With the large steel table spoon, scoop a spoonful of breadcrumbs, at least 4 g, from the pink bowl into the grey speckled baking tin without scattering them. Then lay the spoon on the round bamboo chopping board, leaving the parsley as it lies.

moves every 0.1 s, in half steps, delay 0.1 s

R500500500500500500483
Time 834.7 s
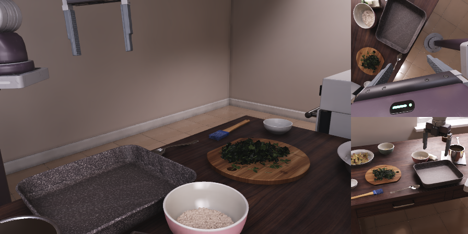C518 R458516420505600494401505510110e409411439

R506506502499502502500
R513516506496506502467
R527534511492514504500
R542552518488522508476
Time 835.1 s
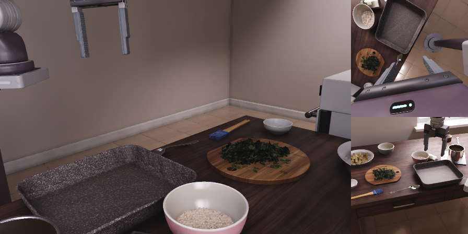C518 R461520421503600491401504515077e414412440

R557570525483528512500
R566584530479532514483
R569590532477534513500
R572592535477536513485
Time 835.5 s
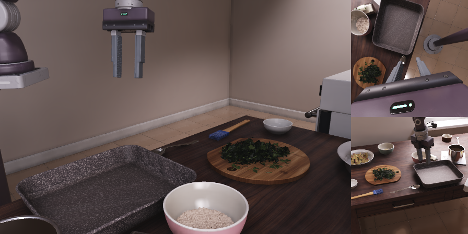C518 R474536426489597478407498536043e440425448

R574592536477536513500
R575592534478536511500
R572590535478536511500
R571590533478534511500
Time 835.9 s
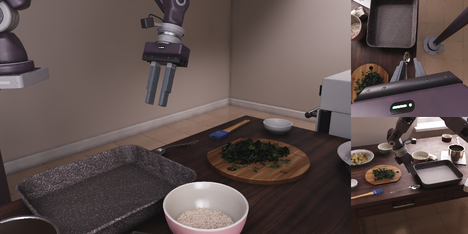C518 R489555433472590467420497559028e462451459

R562588531481530511500
R553586527485526509500
R535576517491518505500
R519566508496510502500
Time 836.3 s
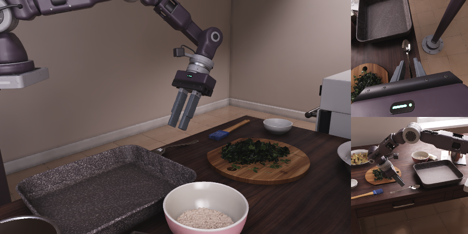C518 R500572439459584463432499573028e473485461

R509550505
R504532501500502500500
R503516500
hold
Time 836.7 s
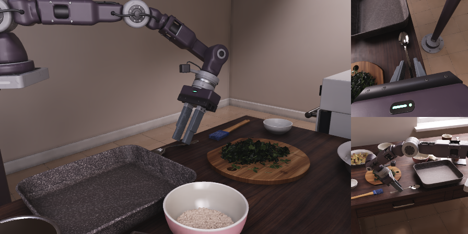C518 R501580439458583463434500575028e473495461

hold
hold
R502504501500498500500
R503508500
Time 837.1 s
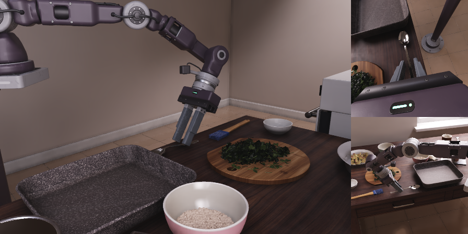C518 R501580439458583463434500575028e473496461

R501510498498498499500
R500508497
R500506500
hold
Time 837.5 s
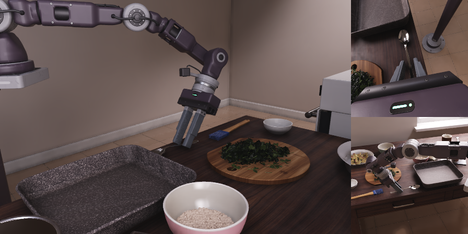C518 R501581439459583462433500574028e473497461

R500504500501500498471
hold
hold
R500502500500500500500
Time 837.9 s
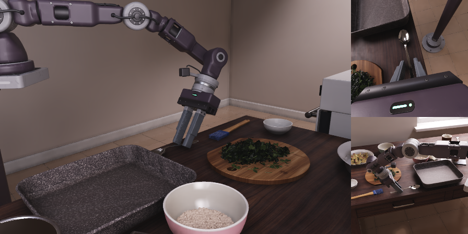C518 R501581439459583463433500574023e473496461

hold
R501502498
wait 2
R501494498
R503484500
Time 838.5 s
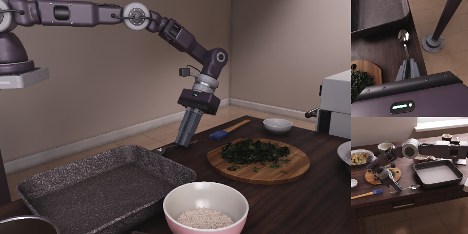C518 R501581439459583463433500574009e473496461

R504468501
R504452498500498500500
R504444485506492499500
R506442469511486496500
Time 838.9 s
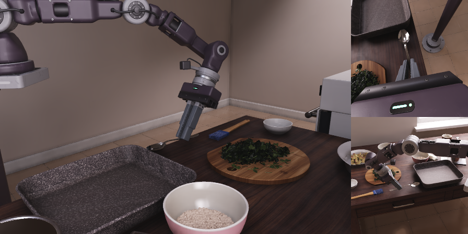C518 R502574439460584463432500573009e473486461

R507446447518478494500
R506452428522472492500
R507458414523466490500
R508460409524464489500
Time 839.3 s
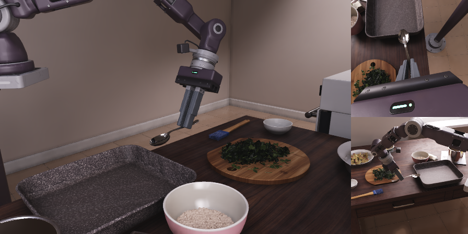C518 R503564427471590469420495560009e471466450

R508462407527464488500
R508460404527464488500
R507462401526464490500
R507462401526464490500
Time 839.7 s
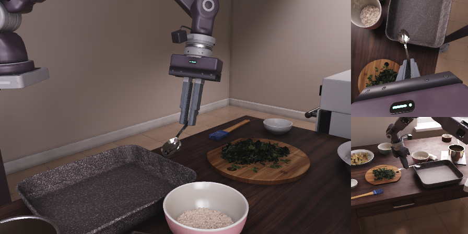C518 R505557410484597480408493539009e466455435

R506462400527464488500
R506464400527464488500
R507468411524466489500
R507474421520472491500
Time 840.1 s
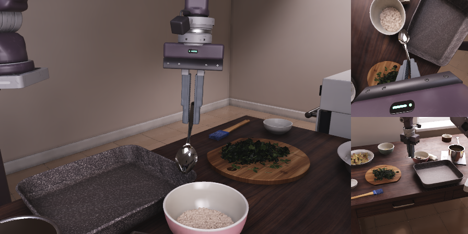C518 R506548387496600498401496510009e457453406

R505482445513480493500
R503488464508488496500
R501494483504494498500
hold
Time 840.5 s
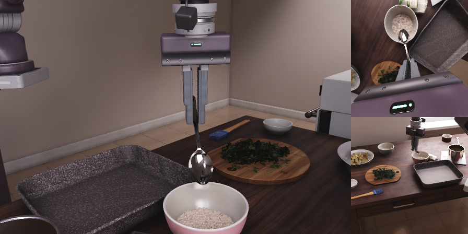C518 R507544376500600508400500497009e454458398

hold
hold
R500514497507500501500
R501530493517498501500
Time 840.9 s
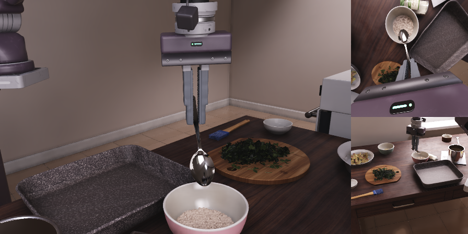C518 R507545376500600510400500496009e454459397

R502544491522498502500
R502550491522500502500
R501546493
R499538494
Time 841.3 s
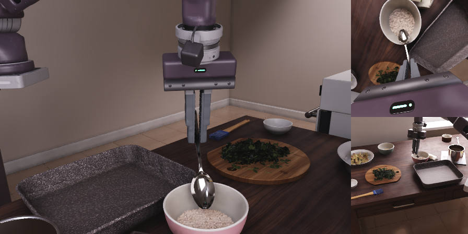C518 R507553374499597523400500496009e457472393

R501532496491500498500
R501530493483500499500
R502524488477500500500
R500520484476500498500
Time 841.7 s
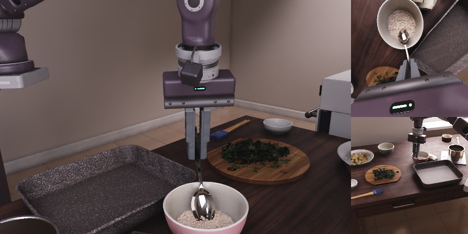C518 R507561373499599514400500496009e457473393

R501518480474500497500
R501518480473500499500
R502516478470500499500
R501514480467500499500
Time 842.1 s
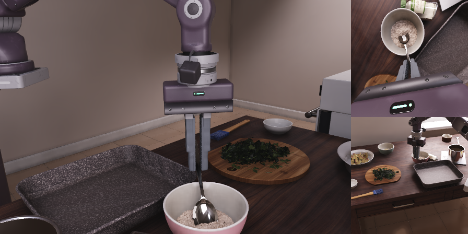C518 R507565369500600494400500496009e459467399

R501510483464500500500
R500506487463500499500
R501504493463500499500
R500504497463500499500
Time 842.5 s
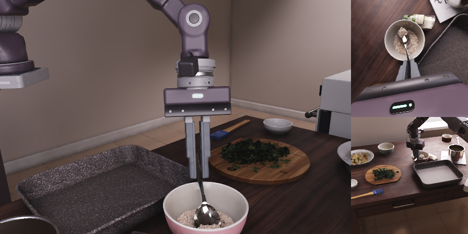C518 R507566366501595469400500496009e465464412

R500500503461500497500
R501494506463500499500
R501488508467500499500
R499484507477500500500
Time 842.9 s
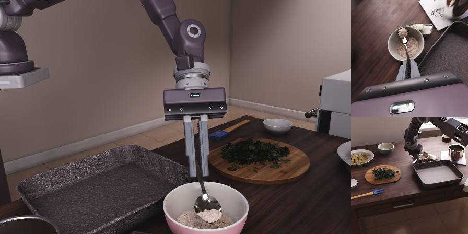C518 R508566366502584447400500496009e471467433

R497488508487500500500
R493496512494504501500
R484500523500508500500
R478498534500510500500e498494532
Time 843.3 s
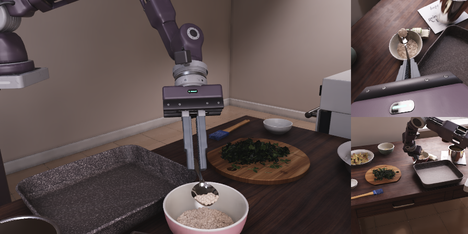C518 R506564369501581442400500499009e472468441

R469496545502514501500e496490540
R465498554502518501500
R461498556503520500500
R458498559503520500500
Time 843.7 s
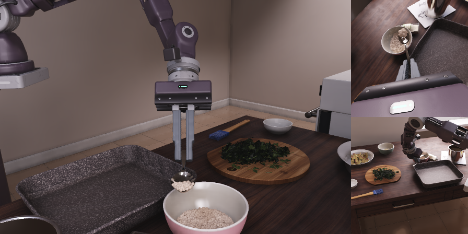C518 R499563380495582443401500510009e470465450

R460496560503520500500
R460498557503520502500
R457498550507518501500
R455498544511516499500
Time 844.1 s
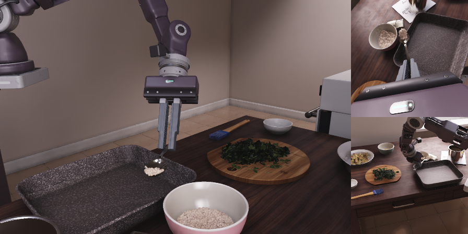C518 R491563391487583446403501523009e468461456

R454500532519512495500
R451500520528510494500
R452498505535506492500
R453496495540502491500
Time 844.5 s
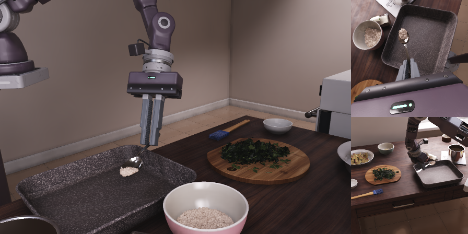C518 R481563396489592463405500530009e464451448

R459492488546500488500
R467488484550500486500
R476480479551502484500
R484474475552500483500
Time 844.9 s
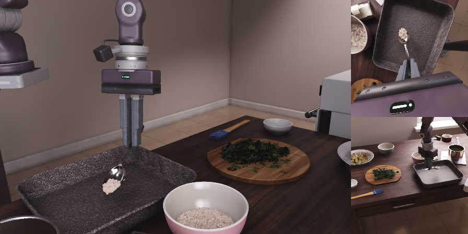C518 R474560393498600495405499530009e451439415

R488468470555500482500
R491464467555500482500
R490466464555500482500e406548377
R490468461552500483500e431558404
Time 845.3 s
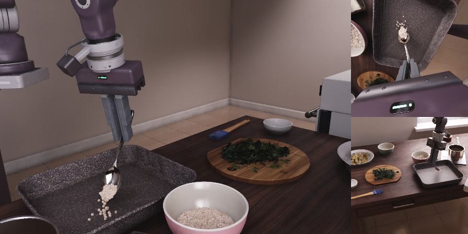C518 R471554386509594532405499530009e429444385

R491476467545500485500e461558433
R493482474537500489500e487552459
R495488481527500491500e500540474
R497492488518500494500e503526487
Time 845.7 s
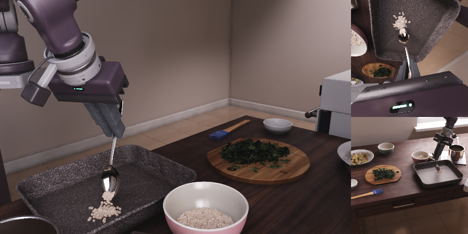C518 R470549381518581556405500530009e424454374

R499498494
hold
hold
hold
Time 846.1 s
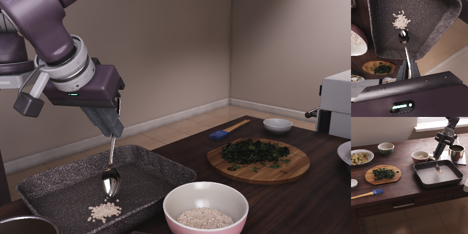C518 R469549380519578559405500530009e424456374

hold
hold
R504494498497496500500
R508486496494490498500e517490514
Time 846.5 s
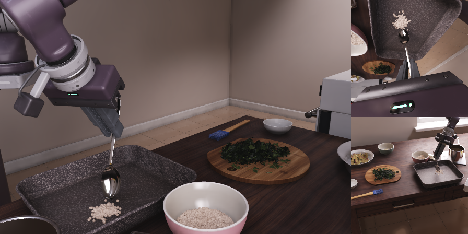C518 R469549380518579559405500530009e424455374

R515474494487478497500
R520466491482470496500
R528464487478462495500
R532468485474456494500
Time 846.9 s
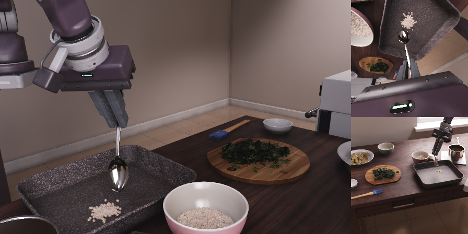C518 R474542378509585552401505509009e430451379

R532478485472452493500
R531486484472454493500
R532492482472454493500
R532496482472454493500
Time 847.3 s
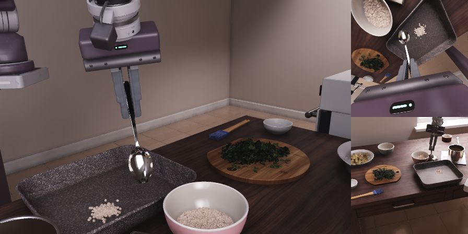C518 R480539374498594535404507474009e437449386

R532504482472454493500
R531512481472454493500
R528522481475458493500
R522524485479464494500
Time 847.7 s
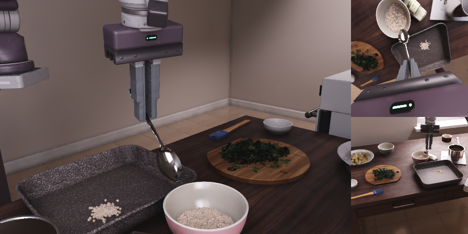C518 R487541371494599515418504443009e443449391

R516520490485474496500
R511514493490484497500
R505508497
R504502498497498500500
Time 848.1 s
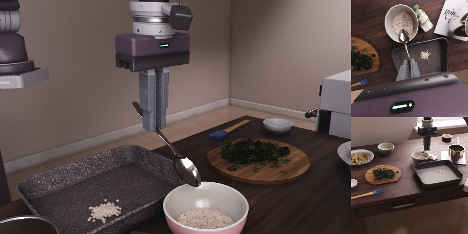C518 R489544369495600506426500433009e444449393

hold
R500500500500500500500
hold
R501508498503500502500
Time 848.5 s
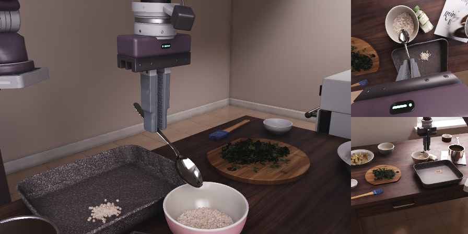C518 R489544369494600506426500433009e445449393

R502522497509500507500
R505536494514500511500
R506546492517500514500
R505548494511500512500
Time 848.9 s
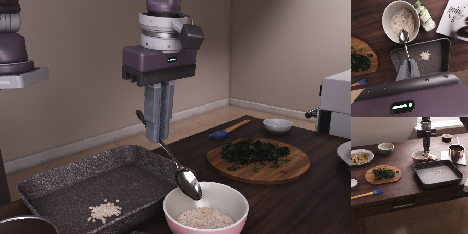C518 R490551368487598515426501432009e450462389

R502542497506500505500
R504534495497500498500
R505530494489500491500
R506526492484500488500
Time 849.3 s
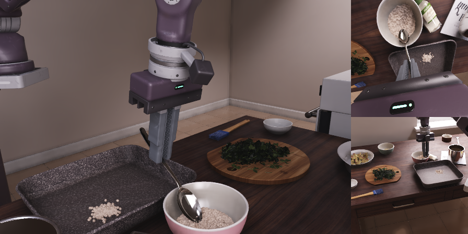C518 R491559367487598515426500432009e451468388

R510522490482500483500
R513520487481500482500
R514518486481500482500
R515516484478500480500
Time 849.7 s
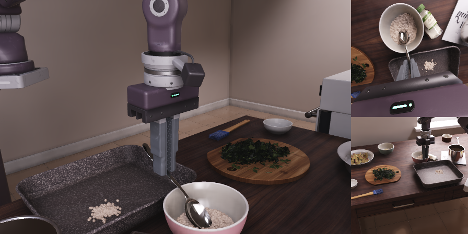C518 R493563365497600503426500432009e450462390

R514516486477500477500
R513512487476500476500
R512508489473500476500
R509506492473500476500
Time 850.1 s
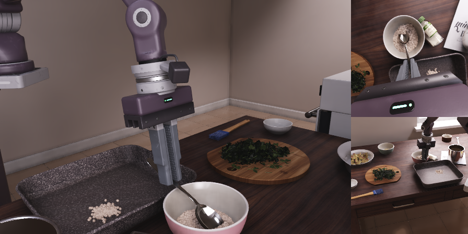C518 R496566362515598484426500432009e452455398

R504504498473500476500
R502500501473500473500
R499494504471500472500
R499488502473500476500
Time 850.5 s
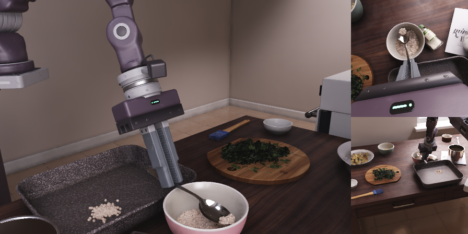C518 R496567362532589467426502432009e463456418

R497484500478500483500
R498486503486502489500
R495492509494504495500
R489498520498506499500
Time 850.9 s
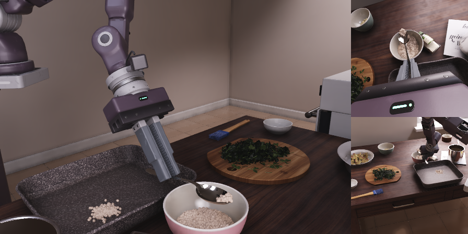C518 R495564363540581457426501433009e468460429

R481500531500508500500
R474498543502510501500
R466498555502514501500
R462498564502518501500
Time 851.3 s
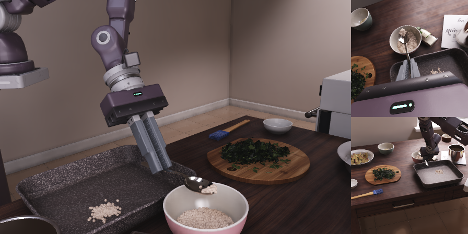C518 R490563371536581455421501439009e468459439

R460498566502518501500
R459498567503518502500
R459500567503518502500
R458500566502518504500
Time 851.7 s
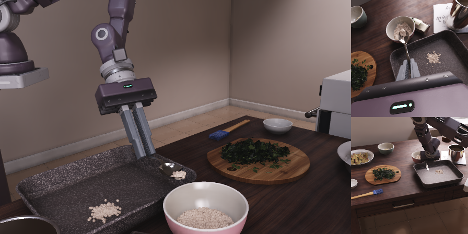C518 R481563385529582451414501450009e467458455

R459500562502516507500
R455502554504512511500
R450504544503506518500
R447508532503498525500
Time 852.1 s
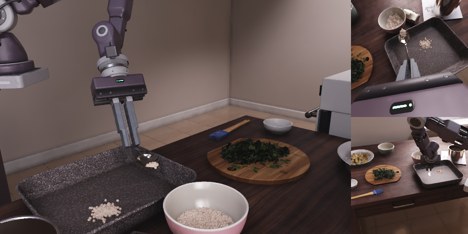C518 R472563396519585450410495457009e463457467

R442510518504492534500
R444510506506486541500
R449506500505484545500
R457504496505482548500
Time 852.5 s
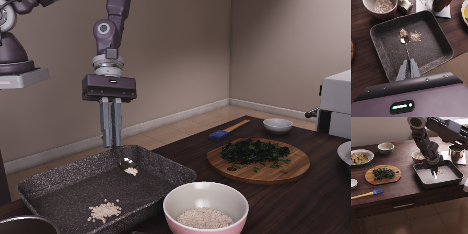C518 R461565399499589454418473449009e463456467

R468498495505480548500
R479492494505480548500
R492488491504480549500e509504479
R500484490506478551500e513512477
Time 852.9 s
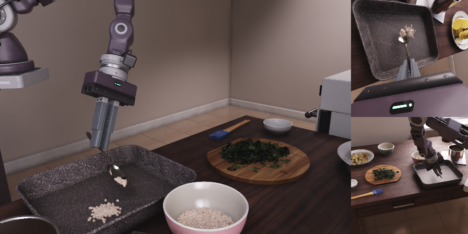C518 R456564397475586455440450437009e464456463

R504480488506478551500
R509478489506480551500
R512478489506480551500
R513478490504480549500
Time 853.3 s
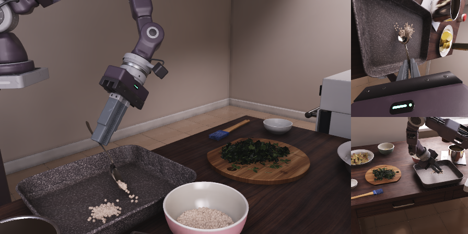C518 R458559395452574454472437428009e467460457

R513478490504478549500
R515480491504480547500
R513484493504484539500
R509490495503490528500
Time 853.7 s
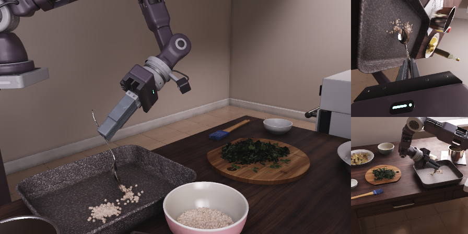C518 R460555393438559448501435424009e470466453

R505494497501492518500
R504498498500496510500
hold
hold
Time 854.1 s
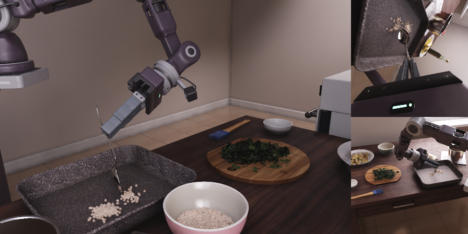C518 R462554393434552446512437424009e472472452

R500500500500500500500
hold
hold
R504496498501504496500
R511490493502508491500
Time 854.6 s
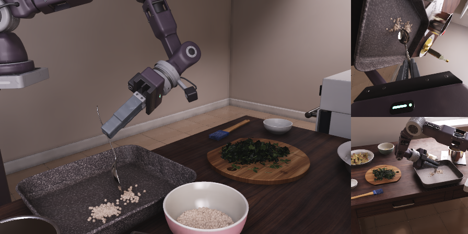C518 R462554393434552446512437424009e472472452

R521484486504518482500
R532478482507524475500
R540474478508530468500
R546472475509534463500
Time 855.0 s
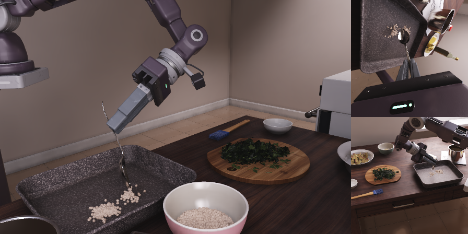C518 R468550389436566460488440421009e471465441

R548476475509538463500
R548482475509538463500
R550486473508538461500
R550486473510538459500
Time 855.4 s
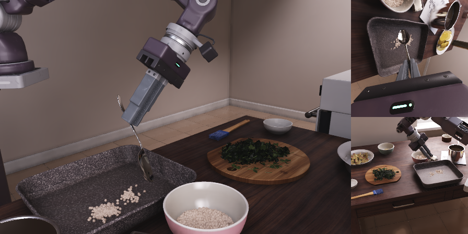C518 R478546384449584481452454426009e467460428

R550486473510538459500
R548490475510538462500
R548494475509536463500
R547498476509536463500
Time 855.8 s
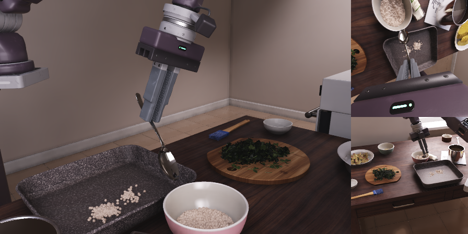C518 R488543378471596499423476440009e463457416

R543502478509534463500
R536504480506530469500
R527504486505522478500
R517502491503512487500
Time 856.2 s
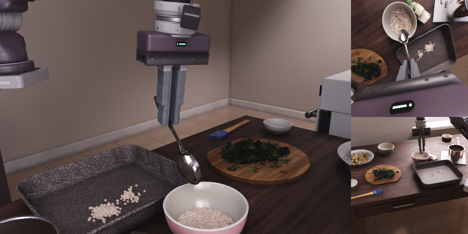C518 R496544374493599508409497458009e459455409

R508502496501506493500
hold
R500500500
hold
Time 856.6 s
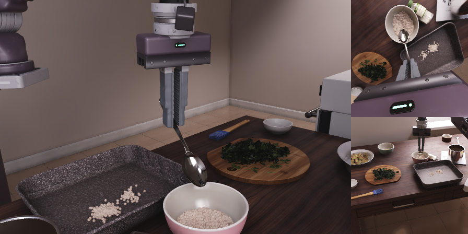C518 R497544374496600508408500460009e458454408

hold
R501514496508500503500
R503530492516500505500
R505544491522500507500
R505550491521500509500
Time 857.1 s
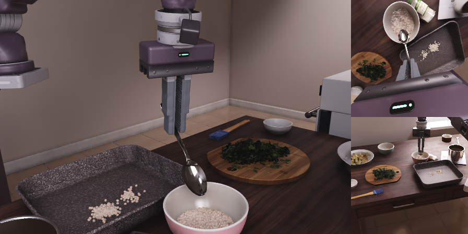C518 R498549373493598517408500460009e460464402

R501546493513500506500
R501538496
R504532495492500497500
R504532495485500493500
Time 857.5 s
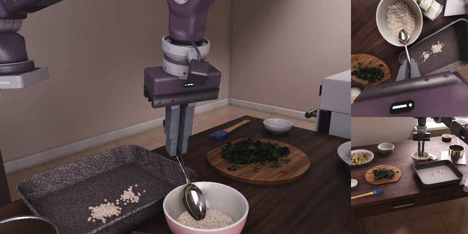C518 R498558372491597522408500460009e461475398

R505526491479500491500
R505520484477500490500e509468533
R508518481477500490500
R509518479475500490500
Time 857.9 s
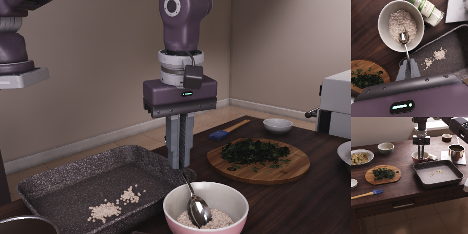C518 R499563369496600509408500460009e462469403

R509516482472500488500
R509514482469500488500
R508510483467500487500
R506506487467500487500
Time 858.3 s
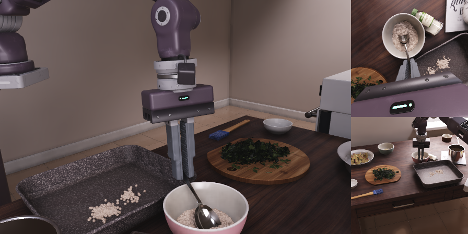C518 R501566365506599486408500460009e465464413

R503504492466500485500
R502502497464500484500
R499498502464500484500
R496494505466500485500
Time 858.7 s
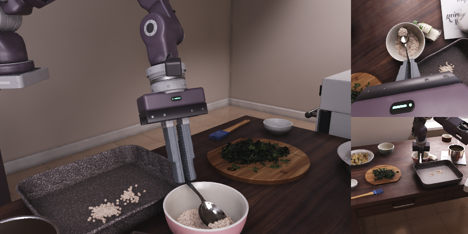C518 R501567364515592465408500460009e468462424

R498488506472500488500
R499486504479500491500
R497490508488502496500
R492496514496504499500
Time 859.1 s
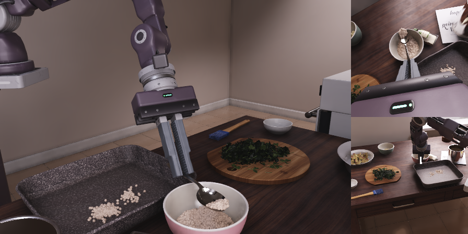C518 R501564365523583448408500460009e471465441

R486498524500508500500
R480498535502510501500
R471498549502514501500
R464498558502518501500
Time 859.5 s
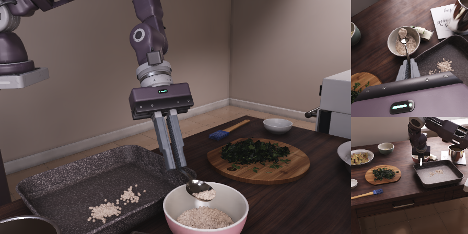C518 R496564373519583447406500467009e470465449

R460496563502518501500
R459496564502518501500
R459498564502520501500
R460498563502520501500
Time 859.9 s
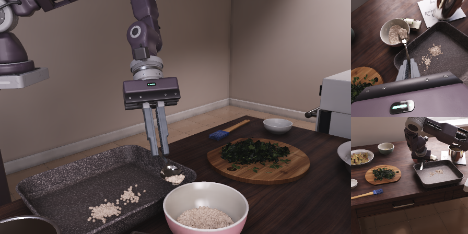C518 R489563384513583446402501478009e468465461

R460498560504518501500
R458498556509516502500
R455498551513512503500
R454498542518510504500
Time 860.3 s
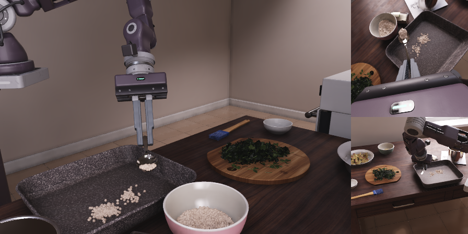C518 R479562397505586449400501491009e463462473

R450500534523506503500
R449500529529504502500
R449500523530500504500
R448498520533500503500
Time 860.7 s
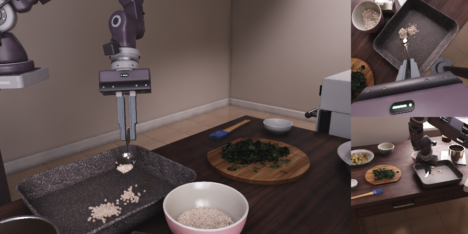C518 R469562404502594465400500494009e460448460

R453496514536500503500
R463490509539500503500e471450372
R473484499543500504500e464462369
R485480490549500503500e459474368
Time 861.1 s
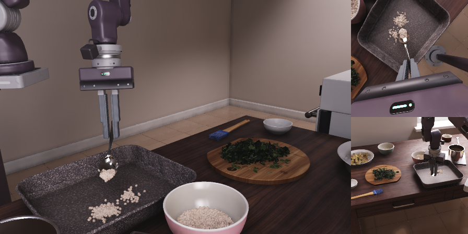C518 R461561406500600492400500494009e454438435

R493474479553500504500
R500472472554500502500
R502470466556500501500
R503470461557500502500
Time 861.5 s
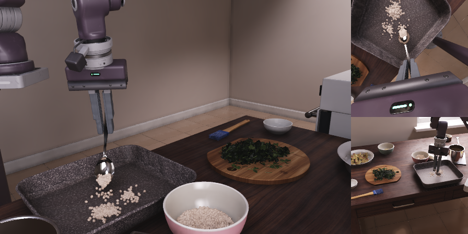C518 R460556402498597525400499494009e448437415

R501470460556500504500
R501474460554500502500
R502480466547502502500
R502486471539502503500
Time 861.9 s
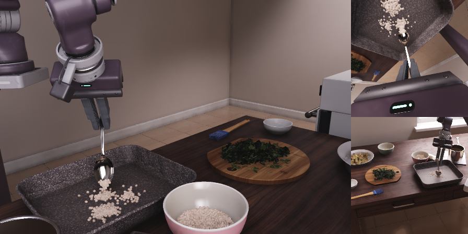C518 R460549393496577563400500494009e442453388

R501492480527500501500
R500496487517500501500
hold
hold
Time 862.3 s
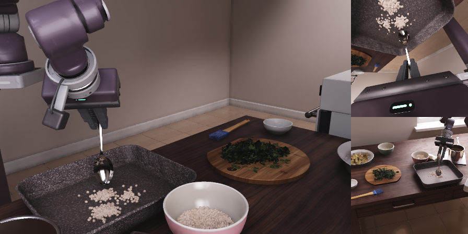C518 R460548390496568573400500494009e441462381

hold
hold
hold
R508492503498498499500
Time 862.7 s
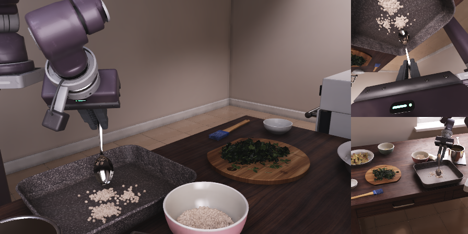C518 R460548390496568573400500494009e441462381

R517482508495496496500
R530468516488494493500
R547458525481492492500
R567462535475490490500e527440572
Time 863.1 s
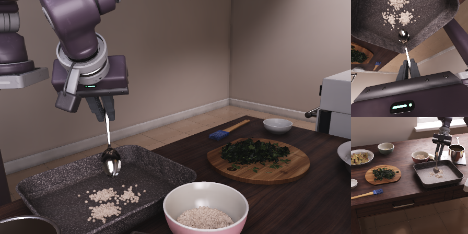C518 R466542393495574567401503490009e442454387

R582474542470488486500
R595492548464484484500
R601508550461484482500
R604518552459482480500
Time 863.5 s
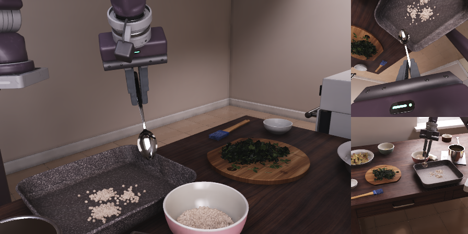C518 R485540402497588547403509478009e450445405

R603520551459484480500
R607522552459482480500
R607524552459482480500
R605526551458482479500e540520611
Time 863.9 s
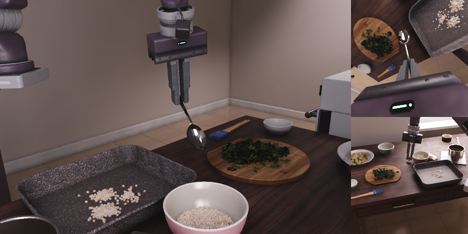C518 R504544412503597523407512464009e456444419

R605524548458484479500
R606524546458484479500
R606526546459482480500
R605530545459482480500
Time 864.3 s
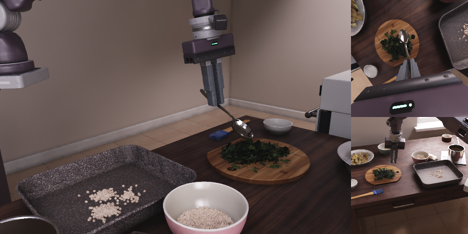C518 R528549423517598492415510448009e466454446

R603532544459482480500
R597542542461484482500
R587556536465486483500
R573566527471488485500
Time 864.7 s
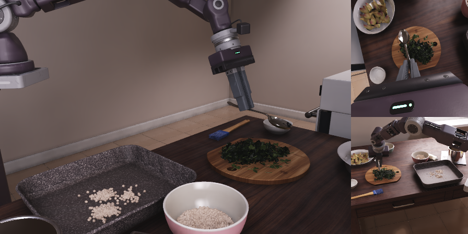C518 R548558432530590469423504437009e471474463

R558566520477490490500
R538554513485492493500
R522540507491494495500
R510520500495498496500
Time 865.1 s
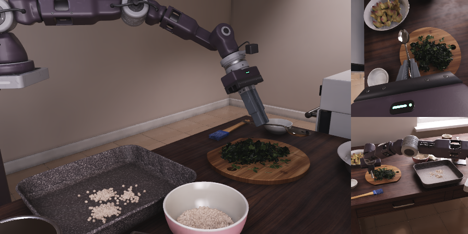C518 R556568435537584461427500432009e472494465

hold
hold
hold
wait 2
R500508500
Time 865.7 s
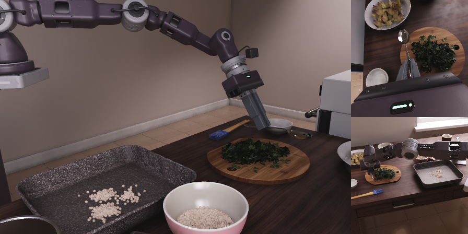C518 R557569435538584460427500432009e472495465

R501516498
R501526498
R501530498
R501532498
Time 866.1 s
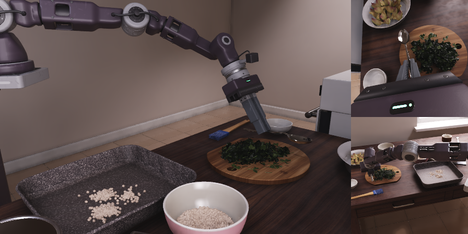C518 R557574435537584460427500432009e472500464

R501526498
R500518500
R502510501500500500510
R502504501500500500508
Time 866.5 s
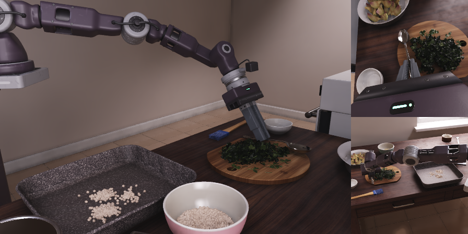C518 R557578435537584460427500432009e472505462

hold
hold
hold
hold
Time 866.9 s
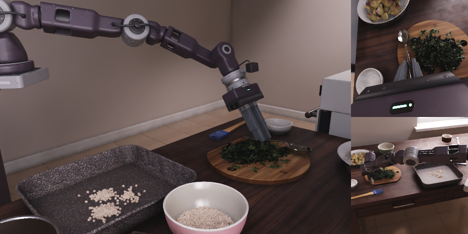C518 R557578435537584460427500432017e472505462

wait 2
R499492502
R498484503499500502503
R496470505
R491458505500500500517
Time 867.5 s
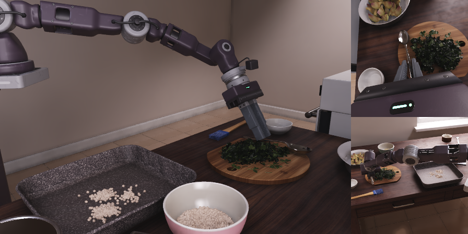C518 R557576435537584460427500432018e472503463

R479444504e490416541
R466432504500500500527
R453426501
R442426502499500502527
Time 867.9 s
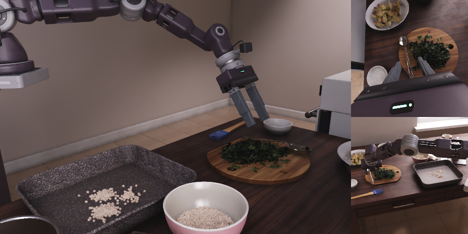C518 R551562436538583460427500432061e469482473

R443434501
R448442502499500502508
R462458500
R476474501
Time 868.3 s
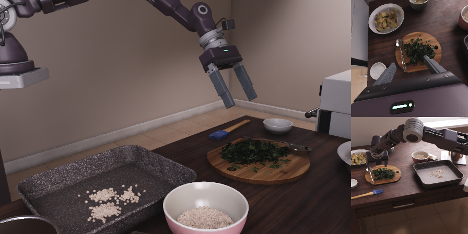C518 R540550437538583460427500432089e462465479

R490490500
R497496500
hold
hold
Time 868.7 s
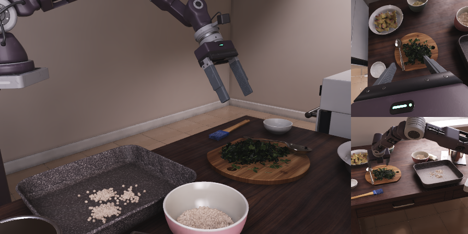C518 R539548436537583460427500432089e461464479

hold
hold
hold
hold
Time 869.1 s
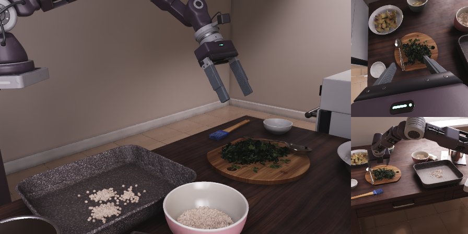C518 R539548436537583459427499432089e461464479

hold
hold
hold
hold
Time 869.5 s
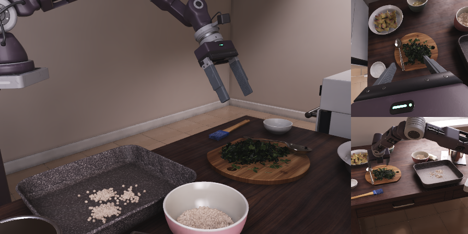C518 R539548436537583459427499432089e461464479

done
